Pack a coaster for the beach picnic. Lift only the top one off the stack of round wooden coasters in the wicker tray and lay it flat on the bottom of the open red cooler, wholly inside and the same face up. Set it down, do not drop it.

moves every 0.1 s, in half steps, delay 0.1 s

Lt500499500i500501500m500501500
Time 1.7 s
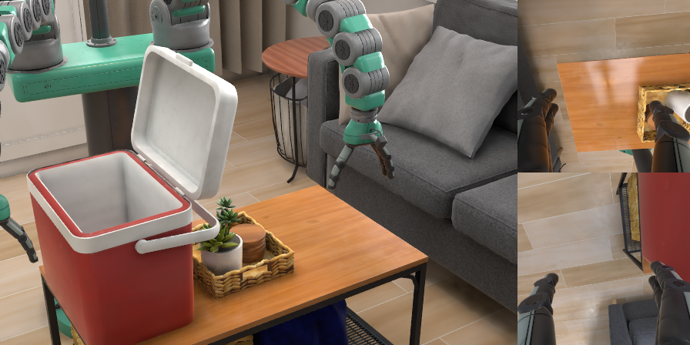C525 R372700577500600500591500541126t500425646i512574647m488574647e370604634 L560699664500600500409500459126t500575645i512426647m488426647e527596706

L490498504500496500500t500494500i500506500m500506500
L473494510501492499500t500488500i500512500m500512500
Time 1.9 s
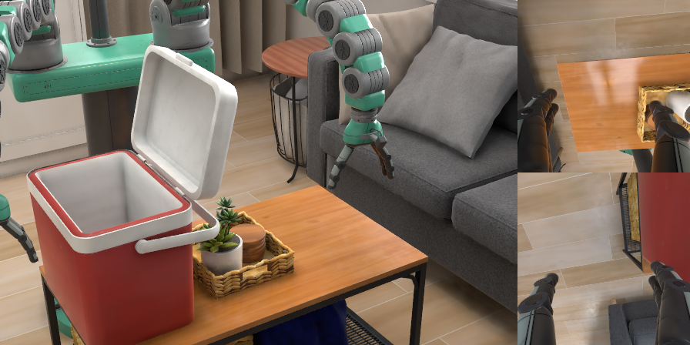C525 R372700577500600500591500541126t500425646i512574647m488574647e370604634 L560699664500600500409500459126t500574646i512427647m488427647e527596706

L448488518503482497500t500488500i500512500m500512500
L422482523501470499500t500496501i500502501m500502501
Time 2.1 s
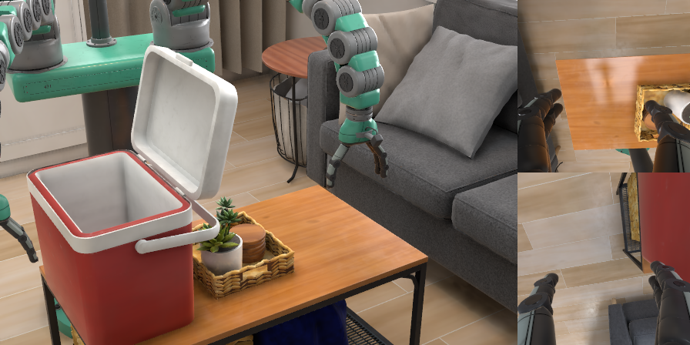C525 R372700577500600500591500541126t500425646i512574647m488574647e370605634 L558699665500600500410500457119t500569646i512432647m488432647e525594706

L401478527500458500500t500485502i500511502m500511502
L387480527501446501500t500501500i500502500m500502500
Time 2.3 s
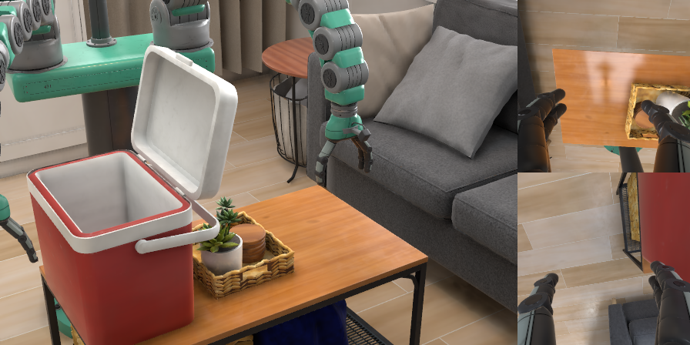C525 R372700576500600500591500541126t500425646i512574647m488574647e370605634 L548697668502600500417502445110t500563646i512437647m488437647e520588707

L381480522501438501500t500501499i500501499m500501499
L381486516501434501500t500502499i500499499m500499499
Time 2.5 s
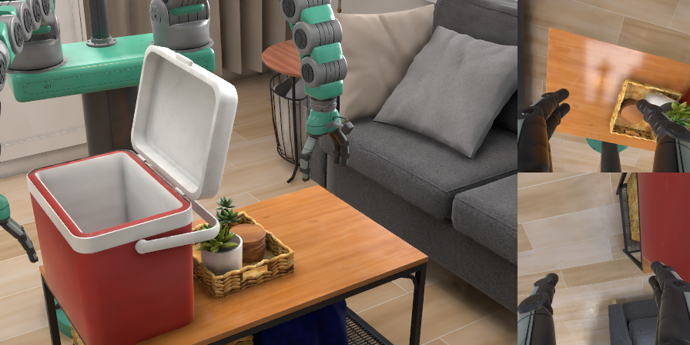C525 R372700576500600500591500541126t500425646i512574647m488574647e370605634 L535695671502600500430502429099t500559647i512442648m488442648e512581708

L388494509501432501500t500483501i500512501m500512501
L390504505503430503500t500500499i500500499m500500499
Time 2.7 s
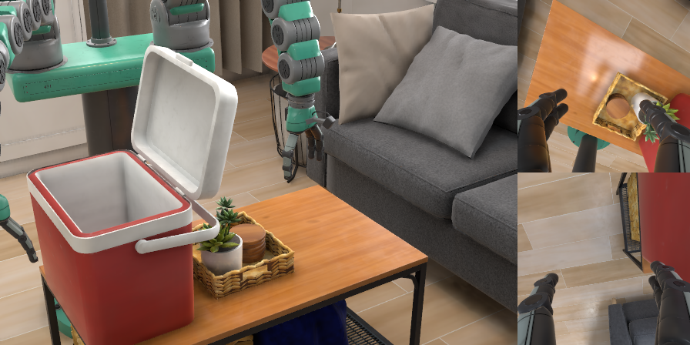C525 R372700576500600500591500541126t500425646i512574647m488574647e370605634 L523694672502600501449501414102t500560646i512441647m488441647e503576707

L394508495500430503500i500497499m500497499
L395516491500432503500
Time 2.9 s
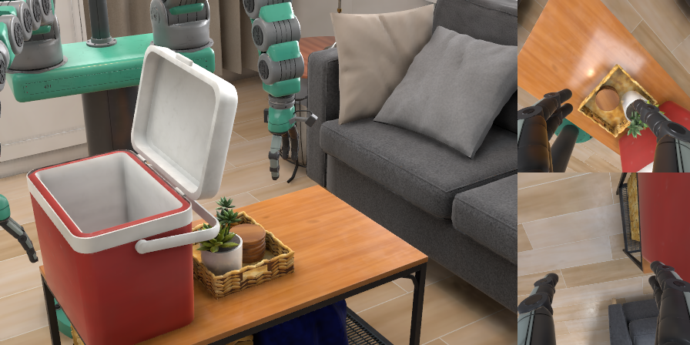C525 R372700576500600500591500541126t500425646i512574647m488574647e370605634 L512694672501600501472501404092t500554647i512445648m488445648e495574706

L408522486501440501500
L425526484501450501500
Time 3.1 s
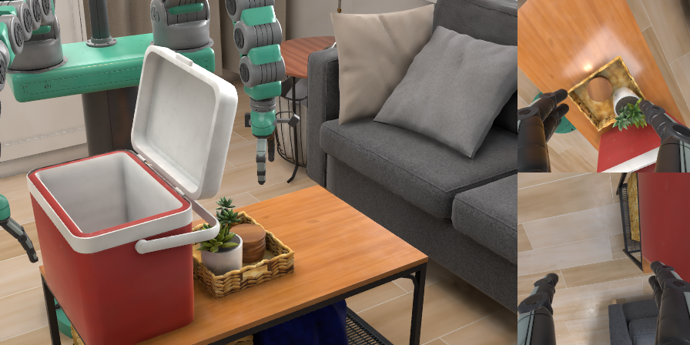C525 R372700576500600500591500541126t500425646i512574647m488574647e370605634 L501696671501600501495501400103t500561646i512441647m488441647e486574704

L448526487500462503500
L468522490500476503500
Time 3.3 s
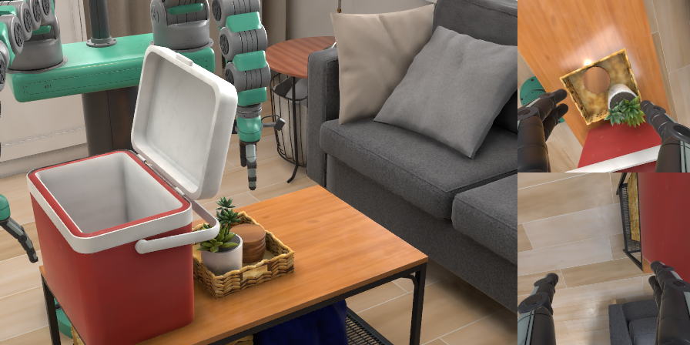C525 R372700577500600500591500541126t500425646i512574647m488574647e370605634 L494699670500600502512501401104t500561645i512440647m488440647e479576701

L483514494500488500500
hold
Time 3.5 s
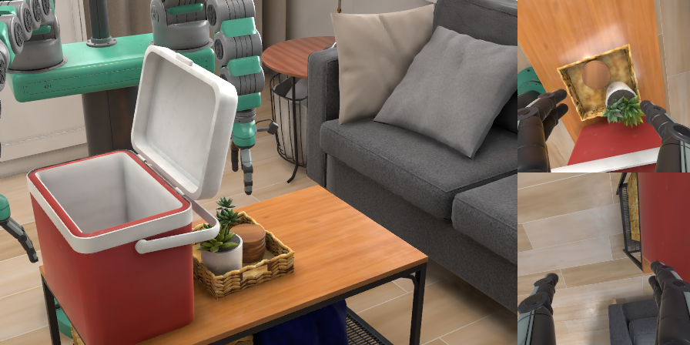C525 R372700577500600500591500541126t500425646i512574647m488574647e370604634 L491701669500600502520502402104t500561645i512440647m488440647e477578700

hold
hold
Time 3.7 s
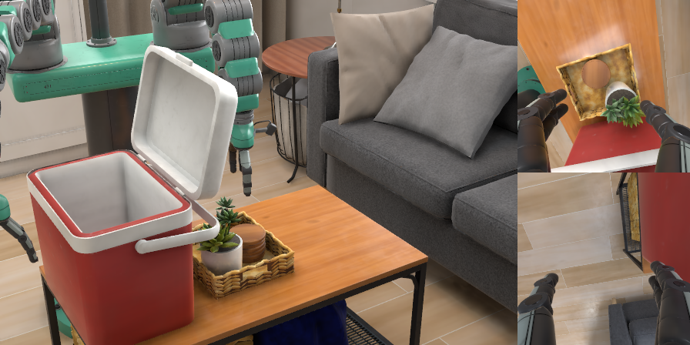C525 R372700576500600500591500541126t500425646i512574647m488574647e370604634 L491701669500600502520502402104t500561645i512440647m488440647e476579699

hold
L501510513
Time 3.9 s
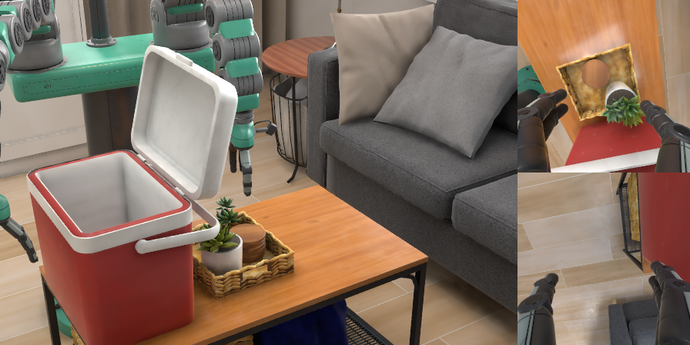C525 R372700576500600500591500541126t500425646i512574647m488574647e370604634 L491701669500600502520502402104t500561645i512440647m488440647e476579699

L505526526
L507552533500498500500
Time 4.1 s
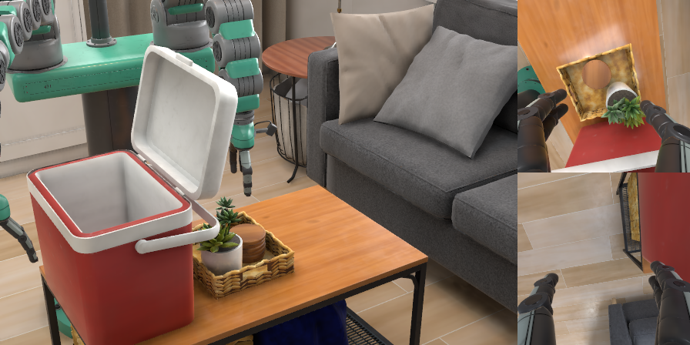C525 R372700576500600500591500541126t500425646i512574647m488574647e370604634 L491702670500600501520501402104t500561645i512440647m488440647e476579700

L505578534
L503594523500498500500
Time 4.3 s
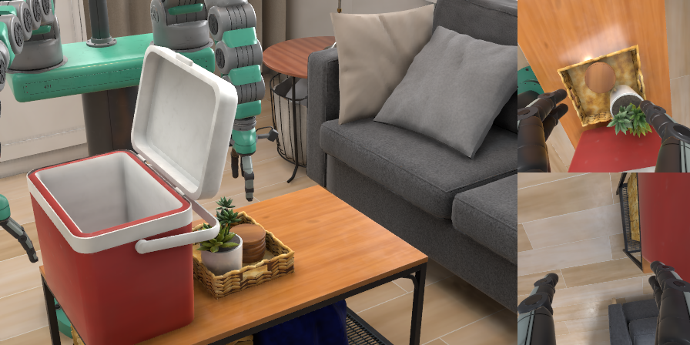C525 R372700576500600500591500541126t500425646i512574647m488574647e370604634 L492709674500600502521502402104t500561645i512440647m488440647e478582700

L503600511
L501596507
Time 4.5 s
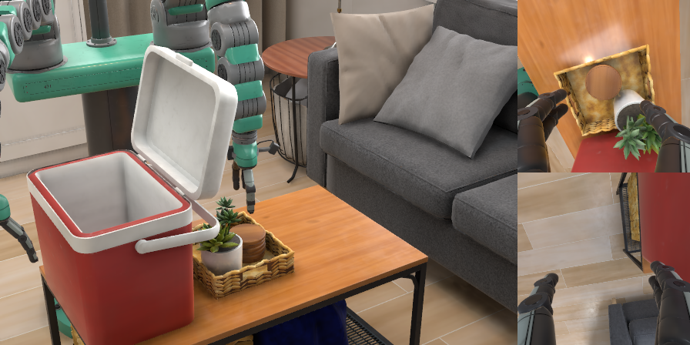C525 R372700577500600500591500541126t500425646i512574647m488574647e370604634 L492716676500600502522502402104t500561645i512440647m488440647e480589698

L501586501
L499572501
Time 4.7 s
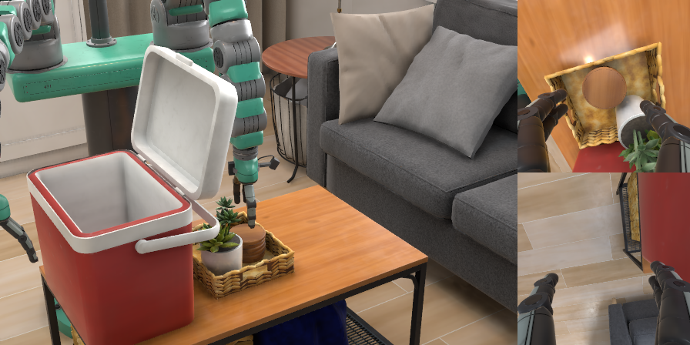C525 R372700577500600500591500541126t500425646i512574647m488574647e370604634 L493729676499600502522502402104t500561645i512440647m488440647e481598696

L500556500
L499542501
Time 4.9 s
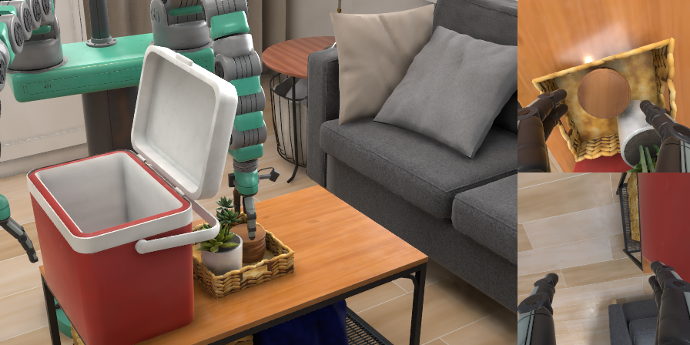C525 R372700577500600500591500541126t500425646i512574647m488574647e370604634 L493736676500600502522502402104t500561645i512440647m488440647e482606695

L499530501
L500516497
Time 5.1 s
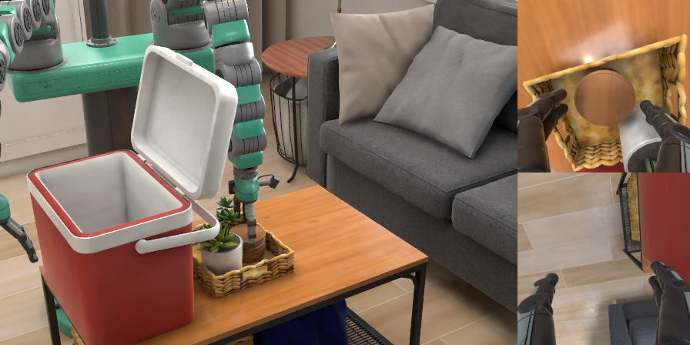C525 R372700576500600500591500541126t500425646i512574647m488574647e370604634 L492740677499600502522502402104t500561645i512440647m488440647e483610694

L500508497
hold
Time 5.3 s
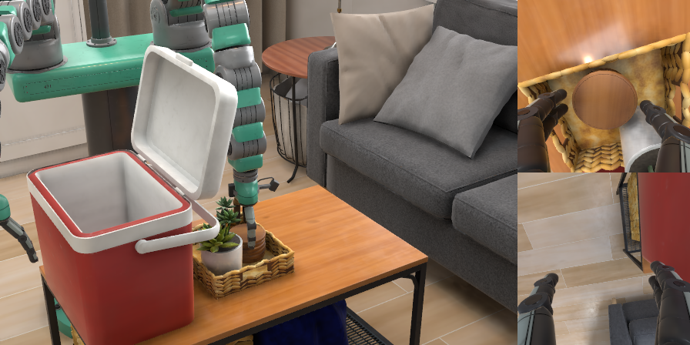C525 R372700576500600500591500541126t500425646i512574647m488574647e370604634 L492742677500600502522502402104t500561645i512440647m488440647e483612694

L501500499
hold
hold
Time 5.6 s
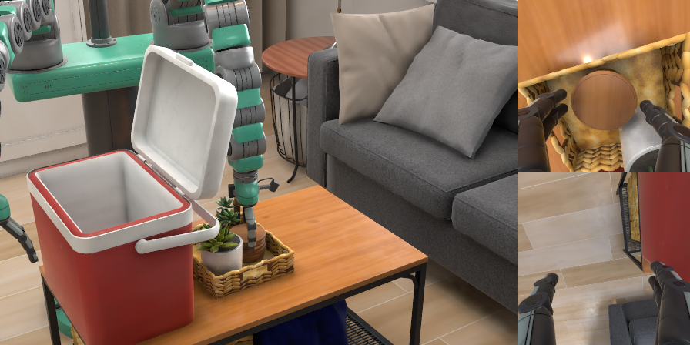C525 R372700576500600500591500541126t500425646i512574647m488574647e370604634 L493742676500600502522502402104t500561645i512440647m488440647e483612694

L500500500t500495500i500503500m500503500
Lt500493500i500505500m500505500
Li500505500m500505500
Lt500497500i500505500m500505500
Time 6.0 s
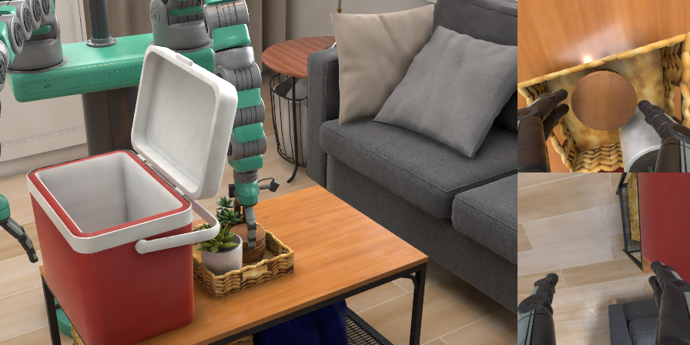C525 R372700576500600500591500541126t500425646i512574647m488574647e370604634 L493742676500600502522502402098t500557645i512442647m488442647e483612694

Li500505500m500505500
Lt500499500i500505500m500505500
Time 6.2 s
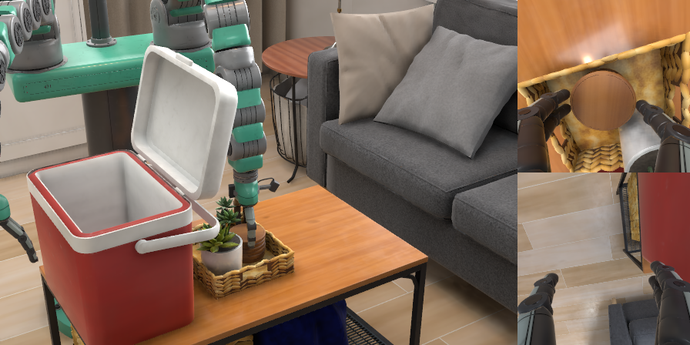C525 R372700576500600500591500541126t500425646i512574647m488574647e370604634 L493742676500600502522502402093t500555645i512445647m488445647e483612694

Lt500503500i500505500m500501500
Lt500498500i500502500m500502500
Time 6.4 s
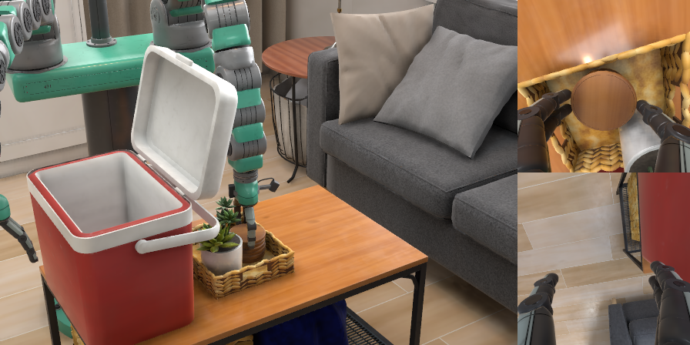C525 R372700576500600500591500541126t500425646i512574647m488574647e370604634 L493742676500600502522502402091t500555645i512447646m488447646e483612694

Lt500493501i500504501m500505501
Lt500487501i500506501m500509501
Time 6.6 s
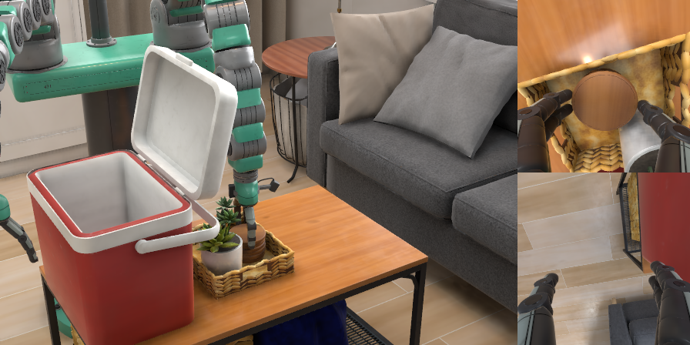C525 R372700576500600500591500541126t500425646i512574647m488574647e370604634 L493742676500600501522501402091t500557645i512449646m488448646e483612694

L500498500i500507501
L500484503t500487500i500509500m500510500
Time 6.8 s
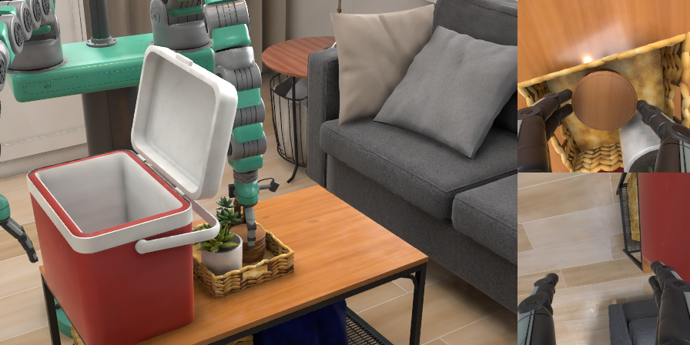C525 R372700576500600500591500541126t500425646i512574647m488574647e370604634 L493742676500600501522501402089t500555646i512449647m488449647e483612694

L500468506
L501448513t500488500
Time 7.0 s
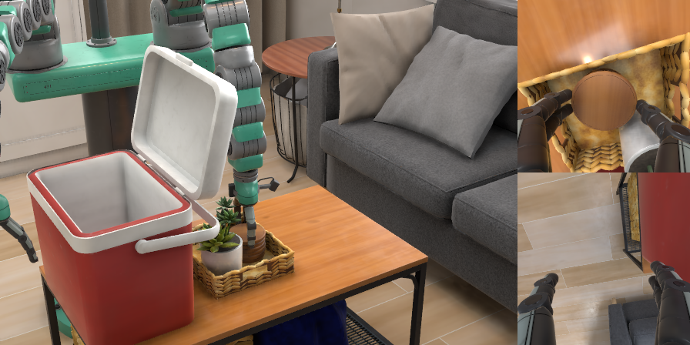C525 R372700576500600500591500541126t500425646i512574647m488574647e370604634 L493741677500600501522501402088t500554646i512449647m488449647e483611694

L501432524i500509500
L498414541
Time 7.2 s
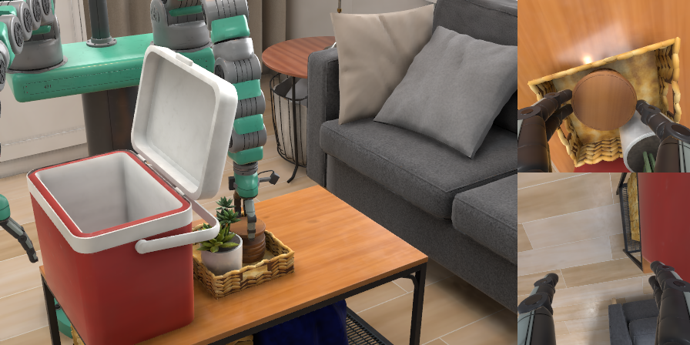C525 R372700576500600500591500541126t500425646i512574647m488574647e370605634 L493735678500600501522501402088t500554646i512449647m488449647e483606695

L494400551
L485396568503508500500
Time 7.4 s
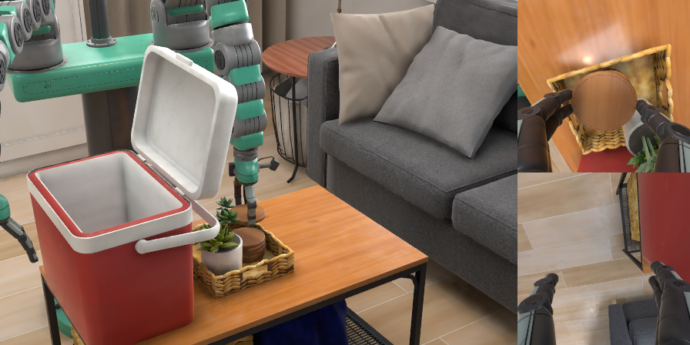C525 R372700576500600500591500541126t500425646i512574647m488574647e370605634 L493727681500600500522500402088t500554646i512449647m488449647e482597698

L477394573503518500500
L465396576504526501500
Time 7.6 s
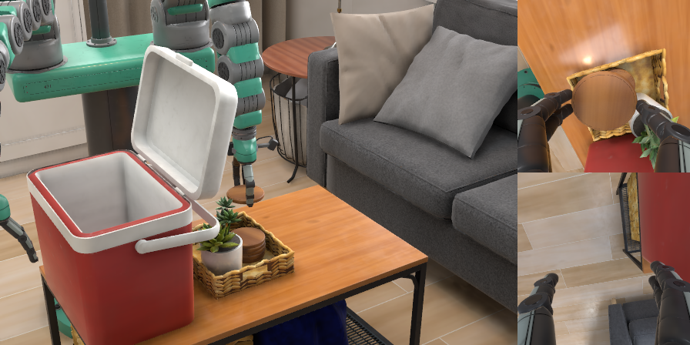C525 R372700576500600500591500541126t500425646i512574647m488574647e370605634 L491716688500600500520500402088t500554646i512449647m488449647e480586704

L455402577504530501500
L444408577504534501500
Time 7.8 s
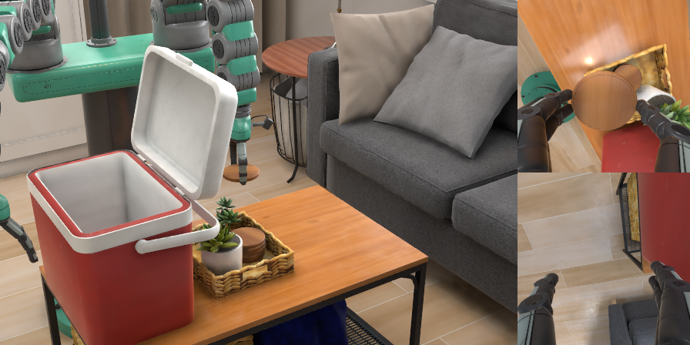C525 R372700576500600500591500541126t500425646i512574647m488574647e370605634 L488705696500600500511500401088t500554646i512449647m488449647e477574711

L434414576504538501500
L423418573506540500500
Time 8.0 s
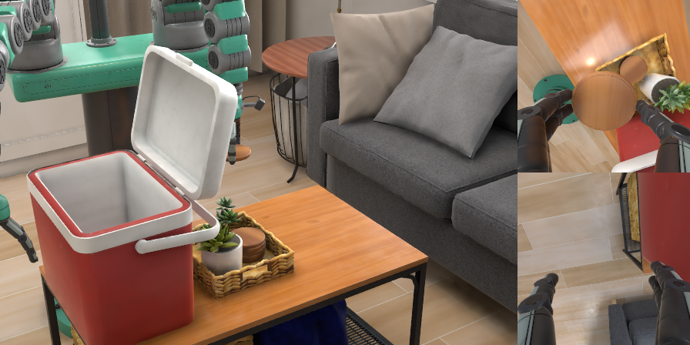C525 R372700576500600500591500541126t500425646i512574647m488574647e370605634 L482695704500600499499499400088t500554646i512449647m488449647e473564719

L413424566503542500500
L403432561504544501500
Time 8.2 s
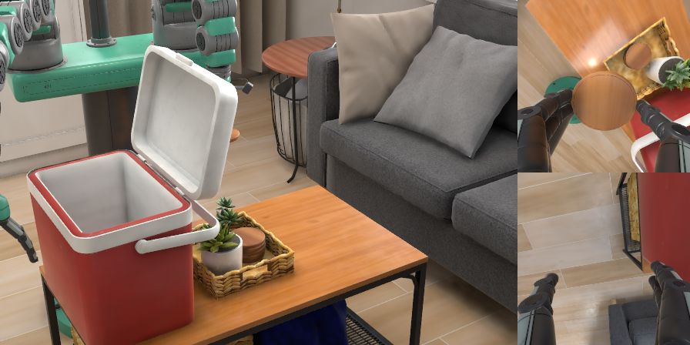C525 R372700576500600500591500541126t500425646i512574647m488574647e370605634 L475686711501600500485500401088t500554646i512449647m488449647e465556726

L396438554504548501500
L388446546504550501500
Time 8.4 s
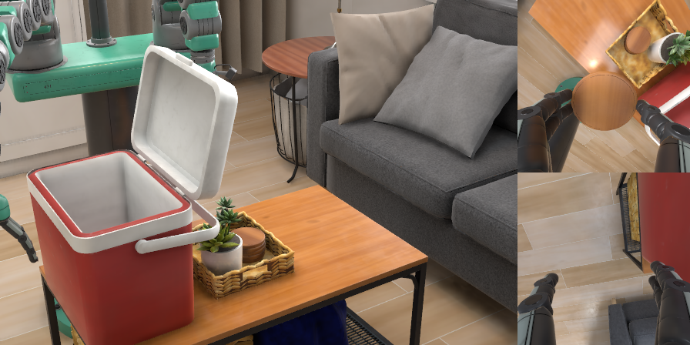C525 R372700576500600500591500541126t500425646i512574647m488574647e370605634 L465679718501600500470500405088t500554646i512449647m488449647e456548734

L381452536504552501500
L374460523503556503500
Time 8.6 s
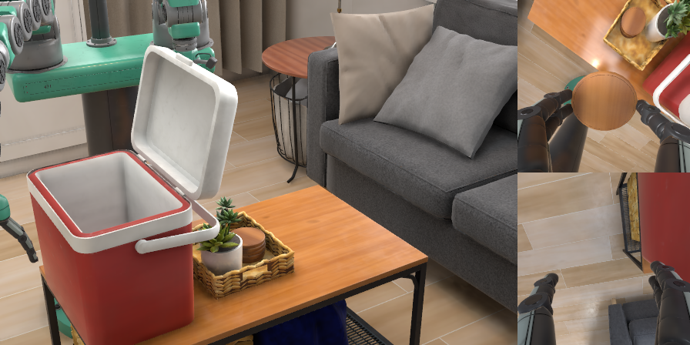C525 R372700576500600500591500541126t500425646i512574647m488574647e370605634 L453673723502600500453501412088t500554646i512449647m488449647e446543741

L371470512503560503500
L371480492503562503500e422488509
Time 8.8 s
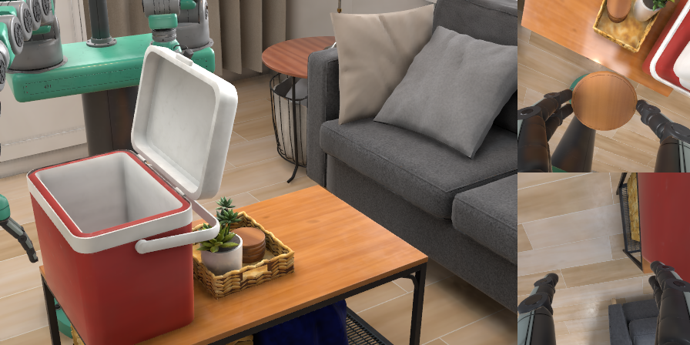C525 R372700577500600500591500541126t500425646i512574647m488574647e370605634 L440669725502600500437501423088t500554646i512449647m488449647e436539747

L373490471501564501500e428500487
L385502442501564501500
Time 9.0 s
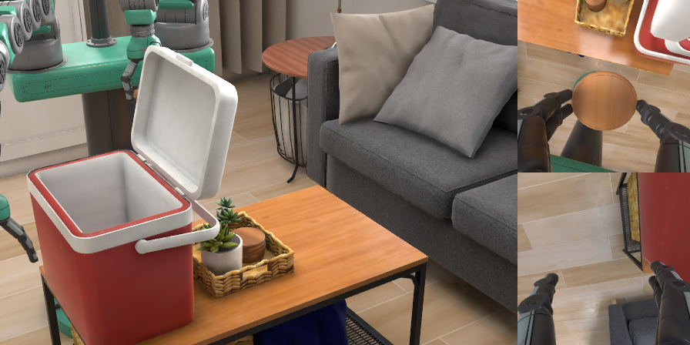C525 R372700577500600500591500541126t500425646i512574647m488574647e370605634 L427666725502600500421502438088t500554646i512449647m488449647e426538749

L399512420501562501500
L422520397500556503500
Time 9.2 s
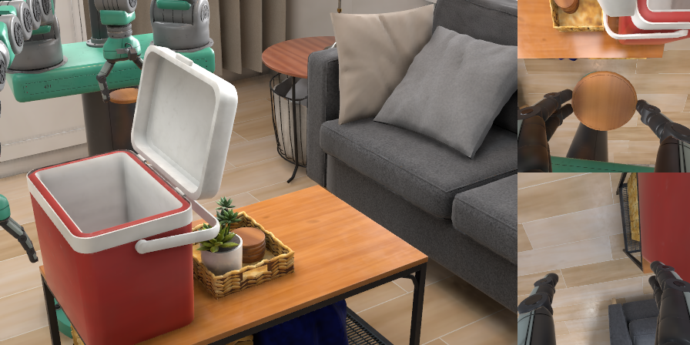C525 R372700577500600500591500541126t500425646i512574647m488574647e370604634 L415666720503600500409503458088t500554646i512449647m488449647e418539746

L446524385500550503500
L469526371500542503500
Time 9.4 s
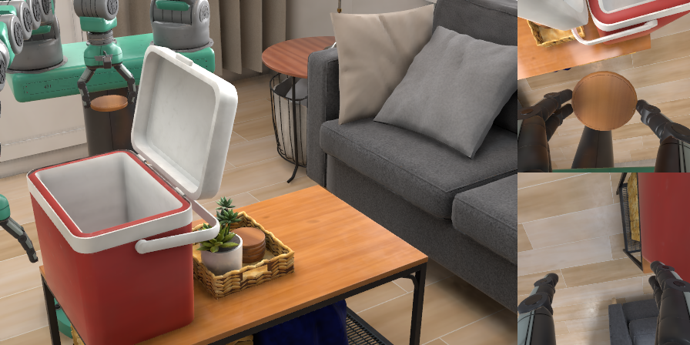C525 R372700577500600500591500541126t500425646i512574647m488574647e370604634 L406668710503600501403503478088t500554646i512449647m488449647e413542738

L484526367497534503500
L498522367497528503500
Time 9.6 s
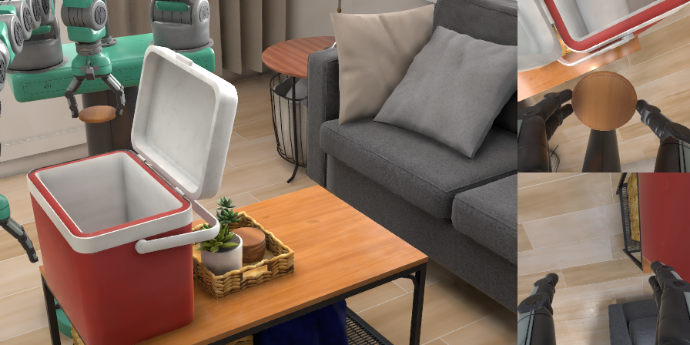C525 R372700577500600500591500541126t500425646i512574647m488574647e370604634 L402670700502600501401502490088t500554646i512449647m488449647e412547727

L508522366497524503500
L517520369497518500500
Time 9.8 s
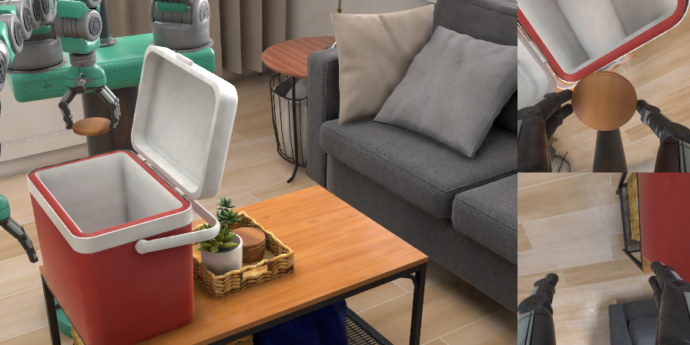C525 R372700577500600500591500541126t500425646i512574647m488574647e370604634 L401672683502600501400502504088t500554646i512449647m488449647e414552718

L520516371497512500500
L519514386497508500500
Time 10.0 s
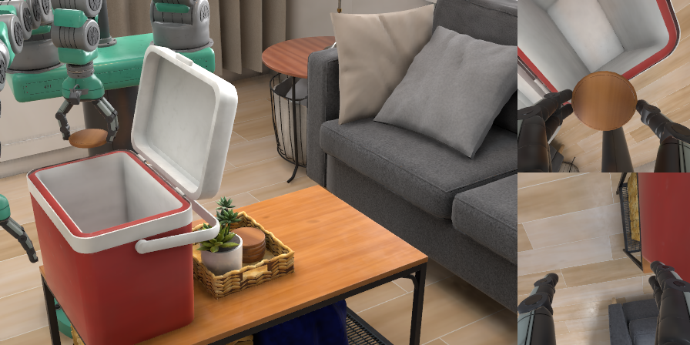C525 R372700577500600500591500541126t500425646i512574647m488574647e370604634 L403674669501600501401501511088t500554646i512449647m488449647e415557708

L519510403
L513506425
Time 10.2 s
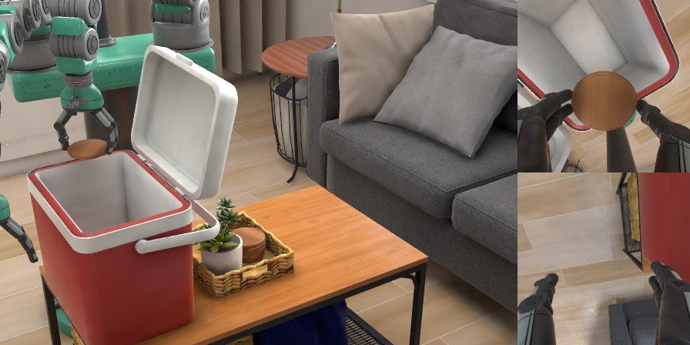C525 R372700577500600500591500541126t500425646i512574647m488574647e370604634 L405676657501600502401501514088t500554646i512449647m488449647e417563701

L510504451
L506504475
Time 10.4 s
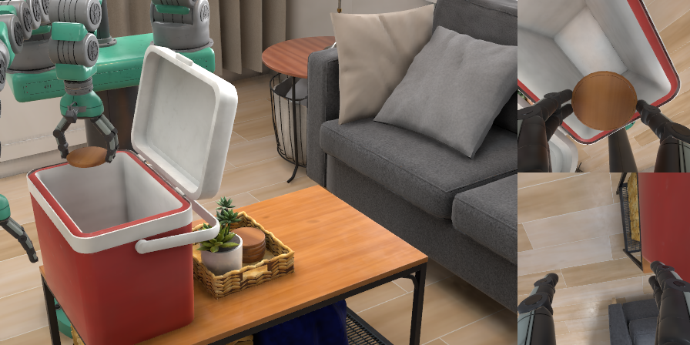C525 R372700577500600500591500541126t500425646i512574647m488574647e370604634 L406676649501600501401501514088t500554646i512449647m488449647e418567696

hold
hold
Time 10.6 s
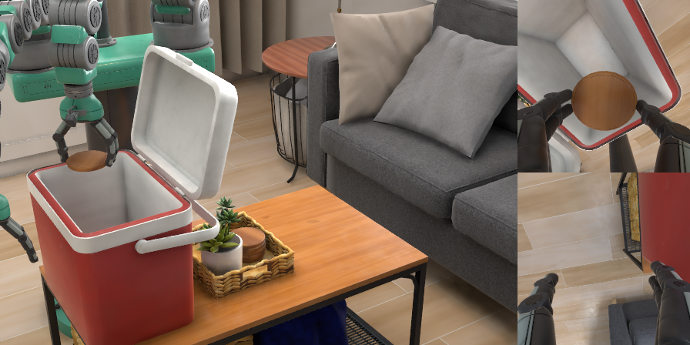C525 R372700576500600500591500541126t500425646i512574647m488574647e370604634 L407677646501600501401501514088t500554646i512449647m488449647e418569694

hold
L499516499
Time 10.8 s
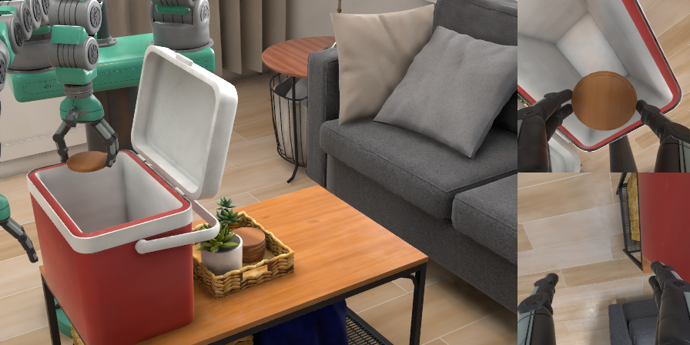C525 R372700576500600500591500541126t500425646i512574647m488574647e370604634 L407677646501600500401501514088t500554646i512449647m488449647e418569695

L496536499
L494564497
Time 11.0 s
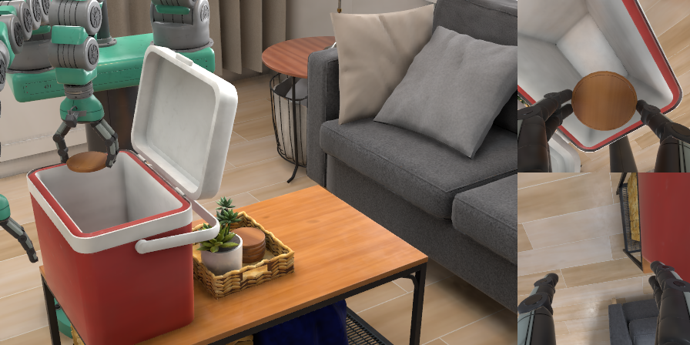C525 R372700576500600500591500541126t500425646i512574647m488574647e370604634 L407678646501600500401501514088t500554646i512449647m488449647e418569694

L493586499
L494608500
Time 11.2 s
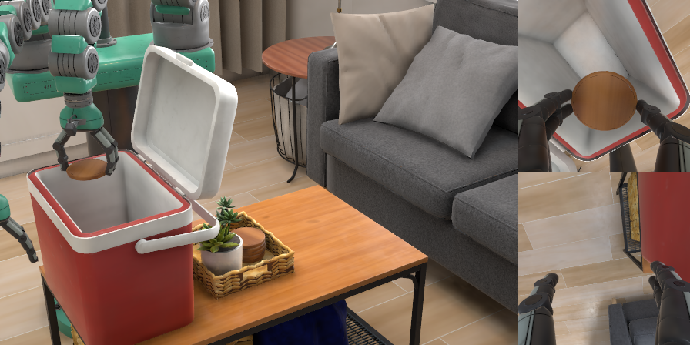C525 R372700576500600500591500541126t500425646i512574647m488574647e370604634 L406684645501600500401501514088t500554646i512449647m488449647e417573693

L496616501
L497622500
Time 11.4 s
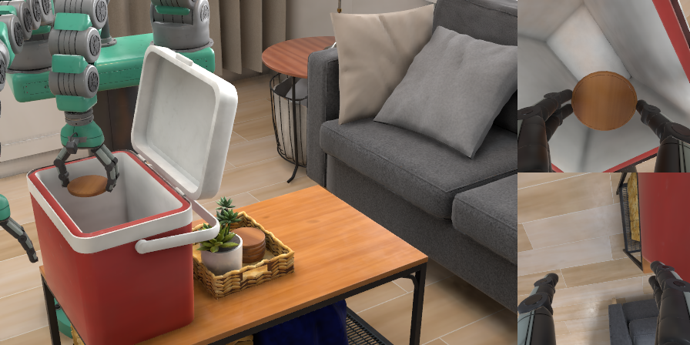C525 R372700577500600500591500541126t500425646i512574647m488574647e370604634 L405694645502600501401501514088t500554646i512449647m488449647e415582690

L499624501497500500500
L500622500
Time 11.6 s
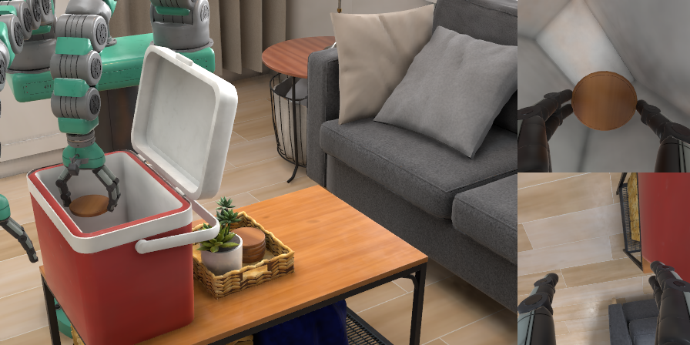C525 R372700577500600500591500541126t500425646i512574647m488574647e370604634 L405707645502600501401501514088t500554646i512449647m488449647e414591687

L500622503
L501612504e489598491
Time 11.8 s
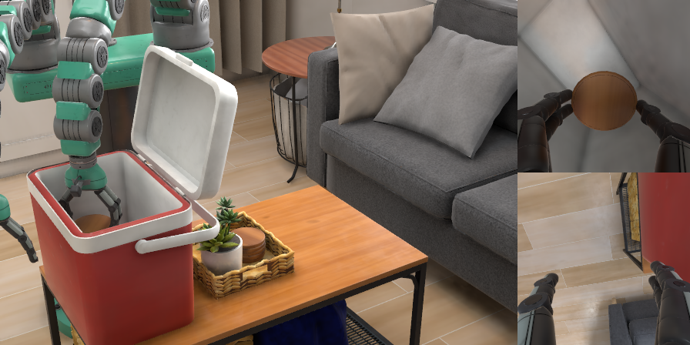C525 R372700576500600500591500541126t500425646i512574647m488574647e370604634 L405720645502600500401502514088t500554646i512449647m488449647e413602684

L501604504
L500586500
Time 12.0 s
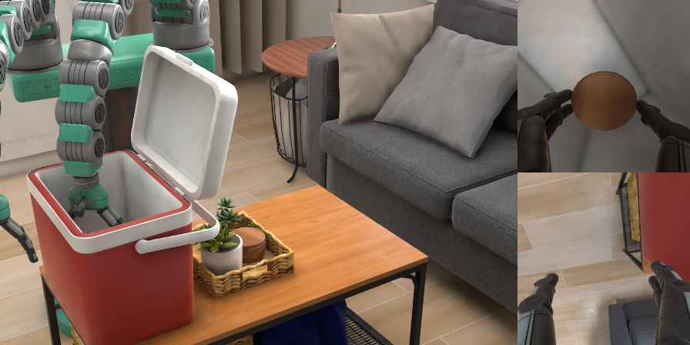C525 R372700577500600500591500541126t500425646i512574647m488574647e370604634 L405732645502600501401501514088t500554646i512449647m488449647e412612683

R500500500 L500570500
L500550503
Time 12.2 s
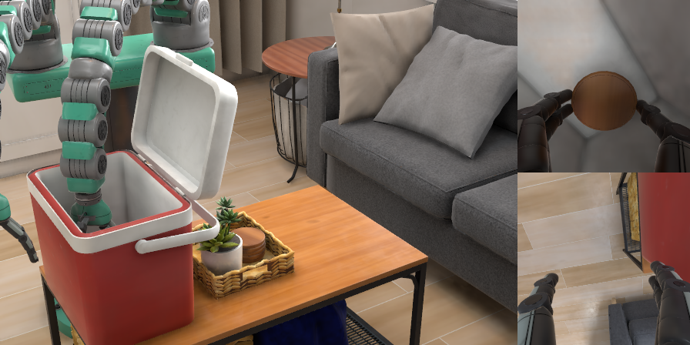C525 R373700576500600500591500541126t500425646i512574647m488574647e370604634 L405741645502600501401502514088t500554646i512449647m488449647e411621682

R500500500 L500536506
L500522503
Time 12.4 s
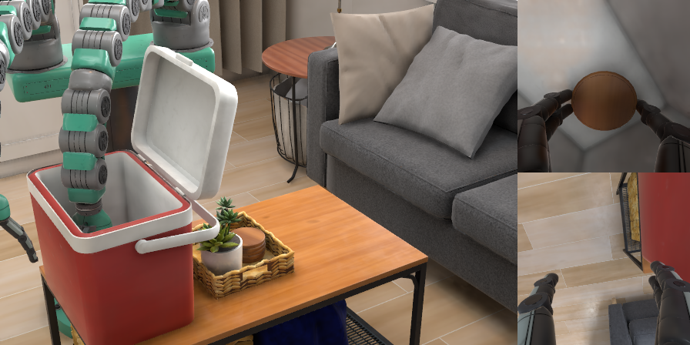C525 R372700577500600500591500541126t500425646i512574647m488574647e370604634 L405747645502600500401502514088t500554646i512449647m488449647e410626682

L500512500
hold
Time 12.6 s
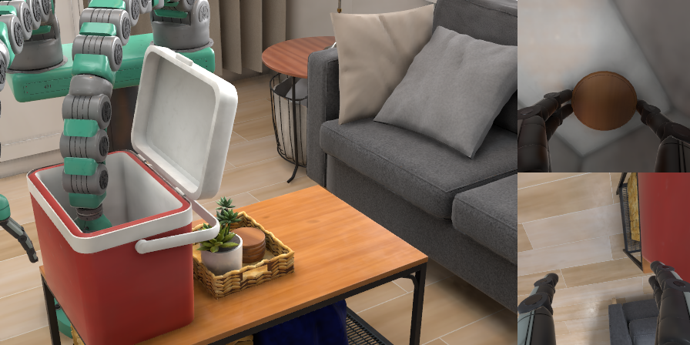C525 R372700576500600500591500541126t500425646i512574647m488574647e370604634 L405749645502600500401502514088t500554646i512449647m488449647e410629682

hold
L500500500
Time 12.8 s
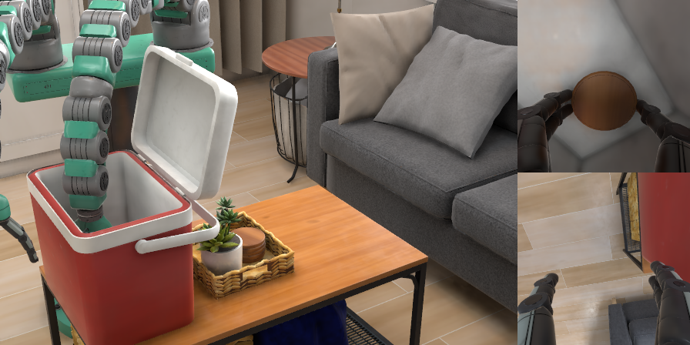C525 R372700576500600500591500541126t500425646i512574647m488574647e370604634 L405750645502600500401502514088t500554646i512449647m488449647e410629682

hold
Lt500491500i500507500m500507500
Lt500497500i500502500m500502500
Lt500501500i500499500m500499500
Lt500501500i500499500m500499500
Lt500502500i500498500m500498500
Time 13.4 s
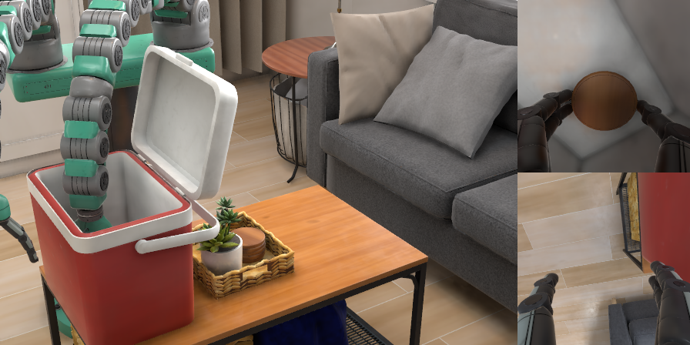C525 R372700577500600500591500541126t500425646i512574647m488574647e370604634 L405750645502600500401502514091t500556645i512448647m488448647e410629682

Lt500502500i500497500m500497500
Lt500505500i500494500m500495500
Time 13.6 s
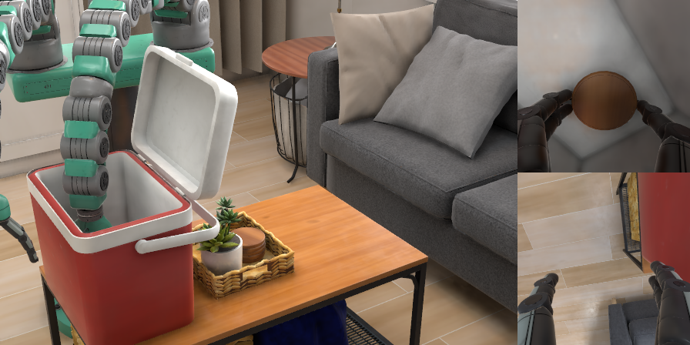C525 R372700577500600500591500541126t500425646i512574647m488574647e370604634 L405750645502600500401502514093t500557645i512447647m488447647e410629682

Lt500504500m500495500
Lt500502500
hold
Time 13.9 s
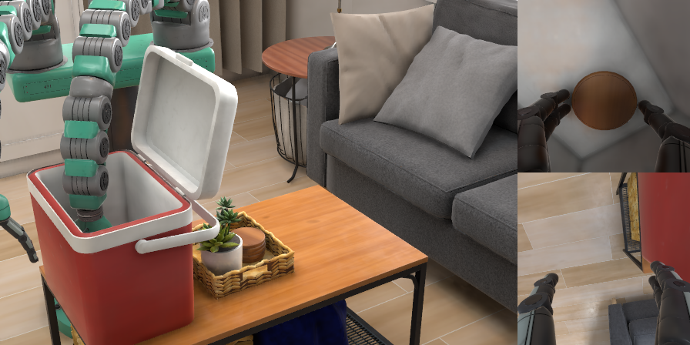C525 R372700577500600500591500541126t500425646i512574647m488574647e370604634 L405750645502600500401502514100t500560646i512443647m488443647e410629682

L500498500
L500486500
L500466500
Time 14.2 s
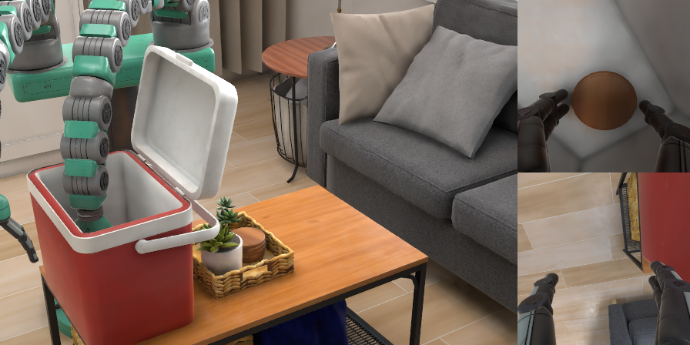C525 R372700576500600500591500541126t500425646i512574647m488574647e370604634 L405750645502600500401502514101t500560646i512442647m488442647e410629682

L500440500
L499420501
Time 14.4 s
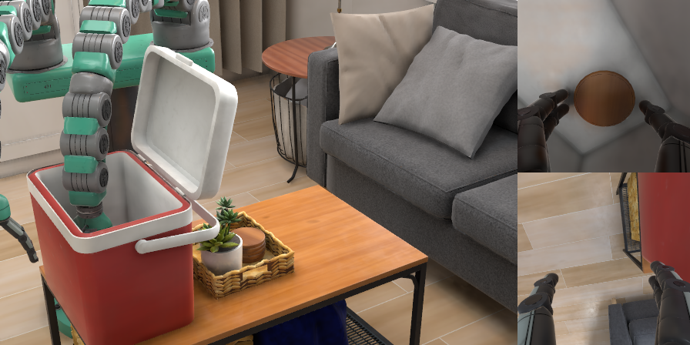C525 R372700576500600500591500541126t500425646i512574647m488574647e370604634 L405747645502600499401502514101t500560646i512442647m488442647e410626682

L500398500
L500380497
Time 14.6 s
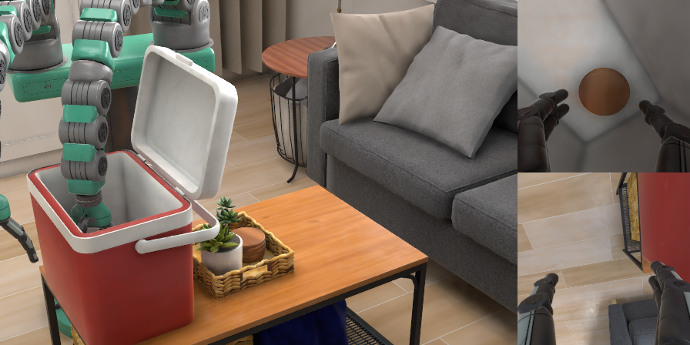C525 R372700576500600500591500541126t500425646i512574647m488574647e370605634 L405739646501600499401502514101t500560646i512442647m488442647e411618683

L500374500
L499370499
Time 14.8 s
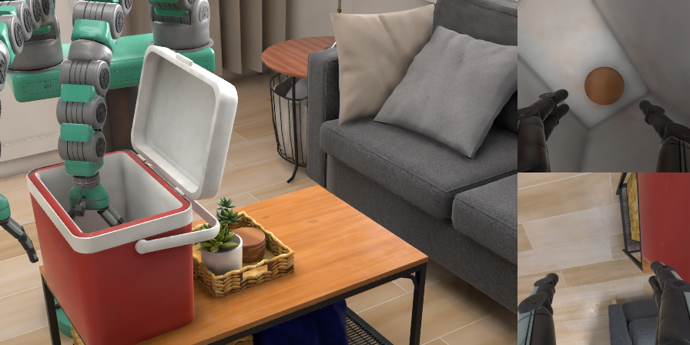C525 R372700576500600500591500541126t500425646i512574647m488574647e370605634 L405726645501600498401502514101t500560646i512442647m488442647e412607685

L500368497
L501370499
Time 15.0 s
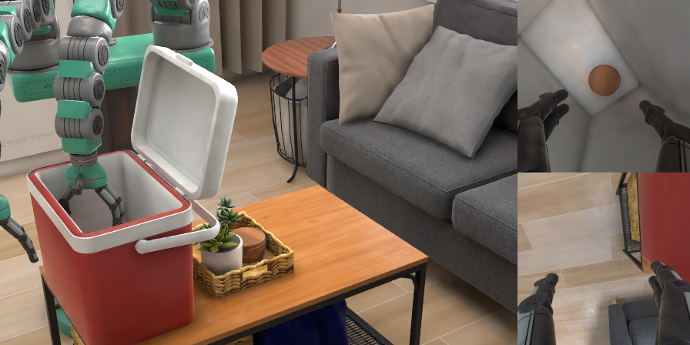C525 R372700576500600500591500541126t500425646i512574647m488574647e370605634 L405713645501600498401502514101t500560646i512442647m488442647e414595687

L501370499
L500376497
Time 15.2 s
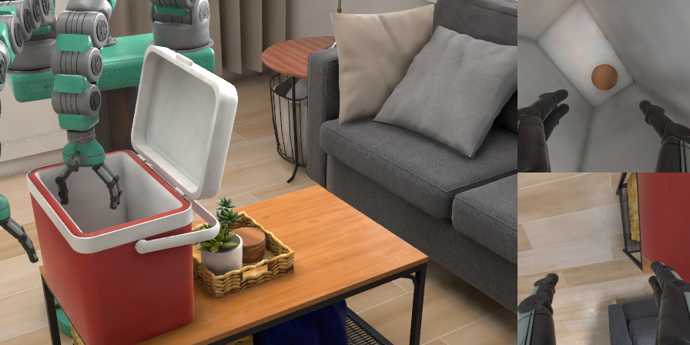C525 R372700576500600500591500541126t500425646i512574647m488574647e370605634 L405699645501600498401502514101t500560646i512442647m488442647e415584690

L499390499
L499410499
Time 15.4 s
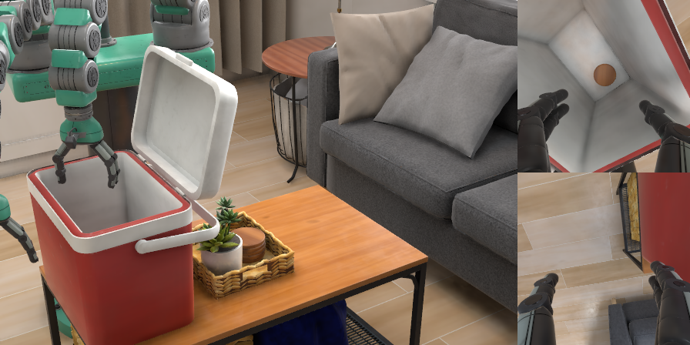C525 R372700576500600500591500541126t500425646i512574647m488574647e370605634 L405686645501600498401502514101t500560646i512442647m488442647e416575693

L500434500
L500454497
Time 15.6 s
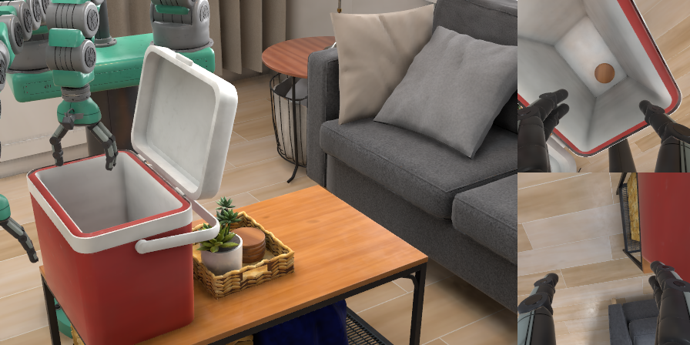C525 R372700577500600500591500541126t500425646i512574647m488574647e370605634 L405679645501600499401502514101t500560646i512442647m488442647e417568695

L500478497
hold
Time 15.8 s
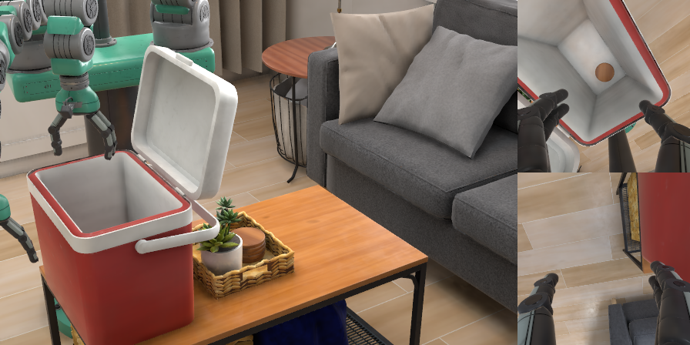C525 R372700577500600500591500541126t500425646i512574647m488574647e370604634 L405671645501600499401502514101t500560646i512442647m488442647e417565696

L500500500
hold
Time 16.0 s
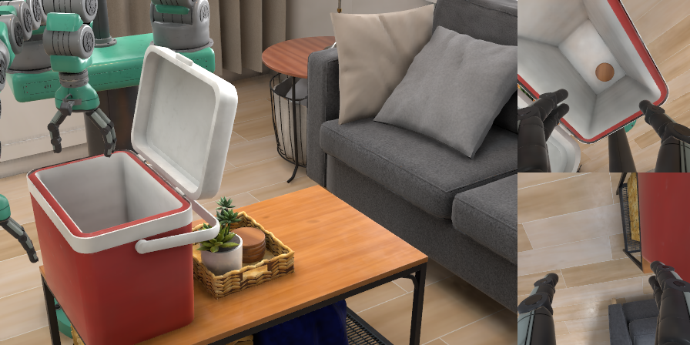C525 R372700577500600500591500541126t500425646i512574647m488574647e370604634 L405670645502600499401502514101t500560646i512442647m488442647e417565696

hold
hold
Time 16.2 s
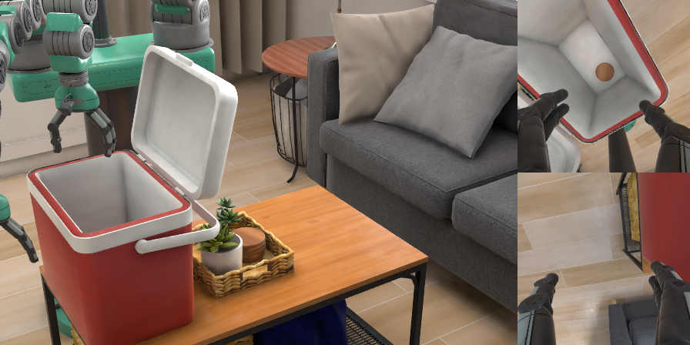C525 R372700577500600500591500541126t500425646i512574647m488574647e370604634 L405670645502600499401502514101t500560646i512442647m488442647e417565696

hold
hold
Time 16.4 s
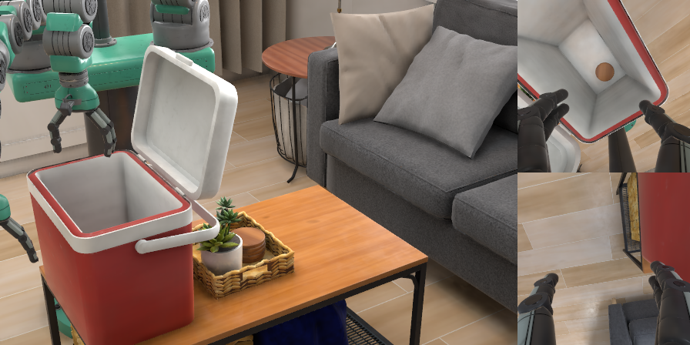C525 R372700576500600500591500541126t500425646i512574647m488574647e370604634 L405670645502600500401502514101t500560646i512442647m488442647e417565696

hold
hold
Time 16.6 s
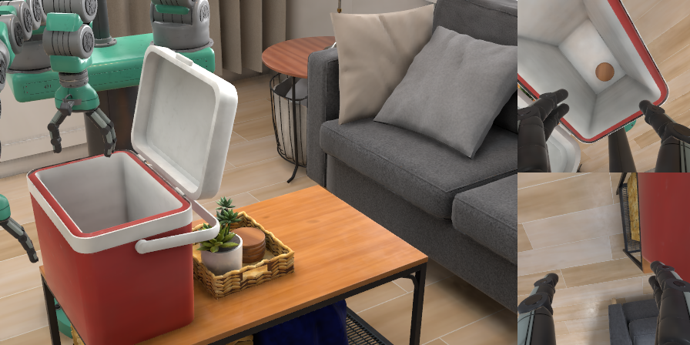C525 R372700577500600500591500541126t500425646i512574647m488574647e370604634 L405670645502600500401502514101t500560646i512442647m488442647e417565696

hold
hold
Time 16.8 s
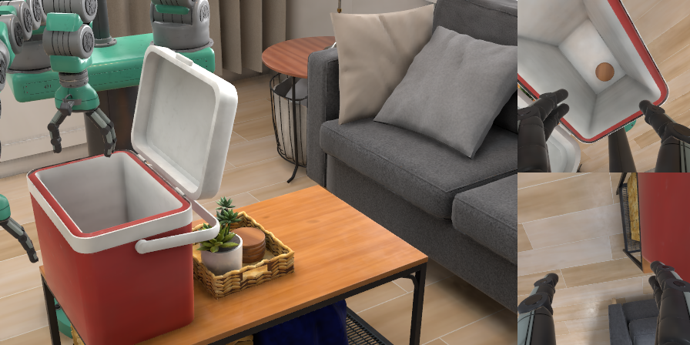C525 R372700576500600500591500541126t500425646i512574647m488574647e370604634 L405670645502600500401502514101t500560646i512442647m488442647e417565696

done
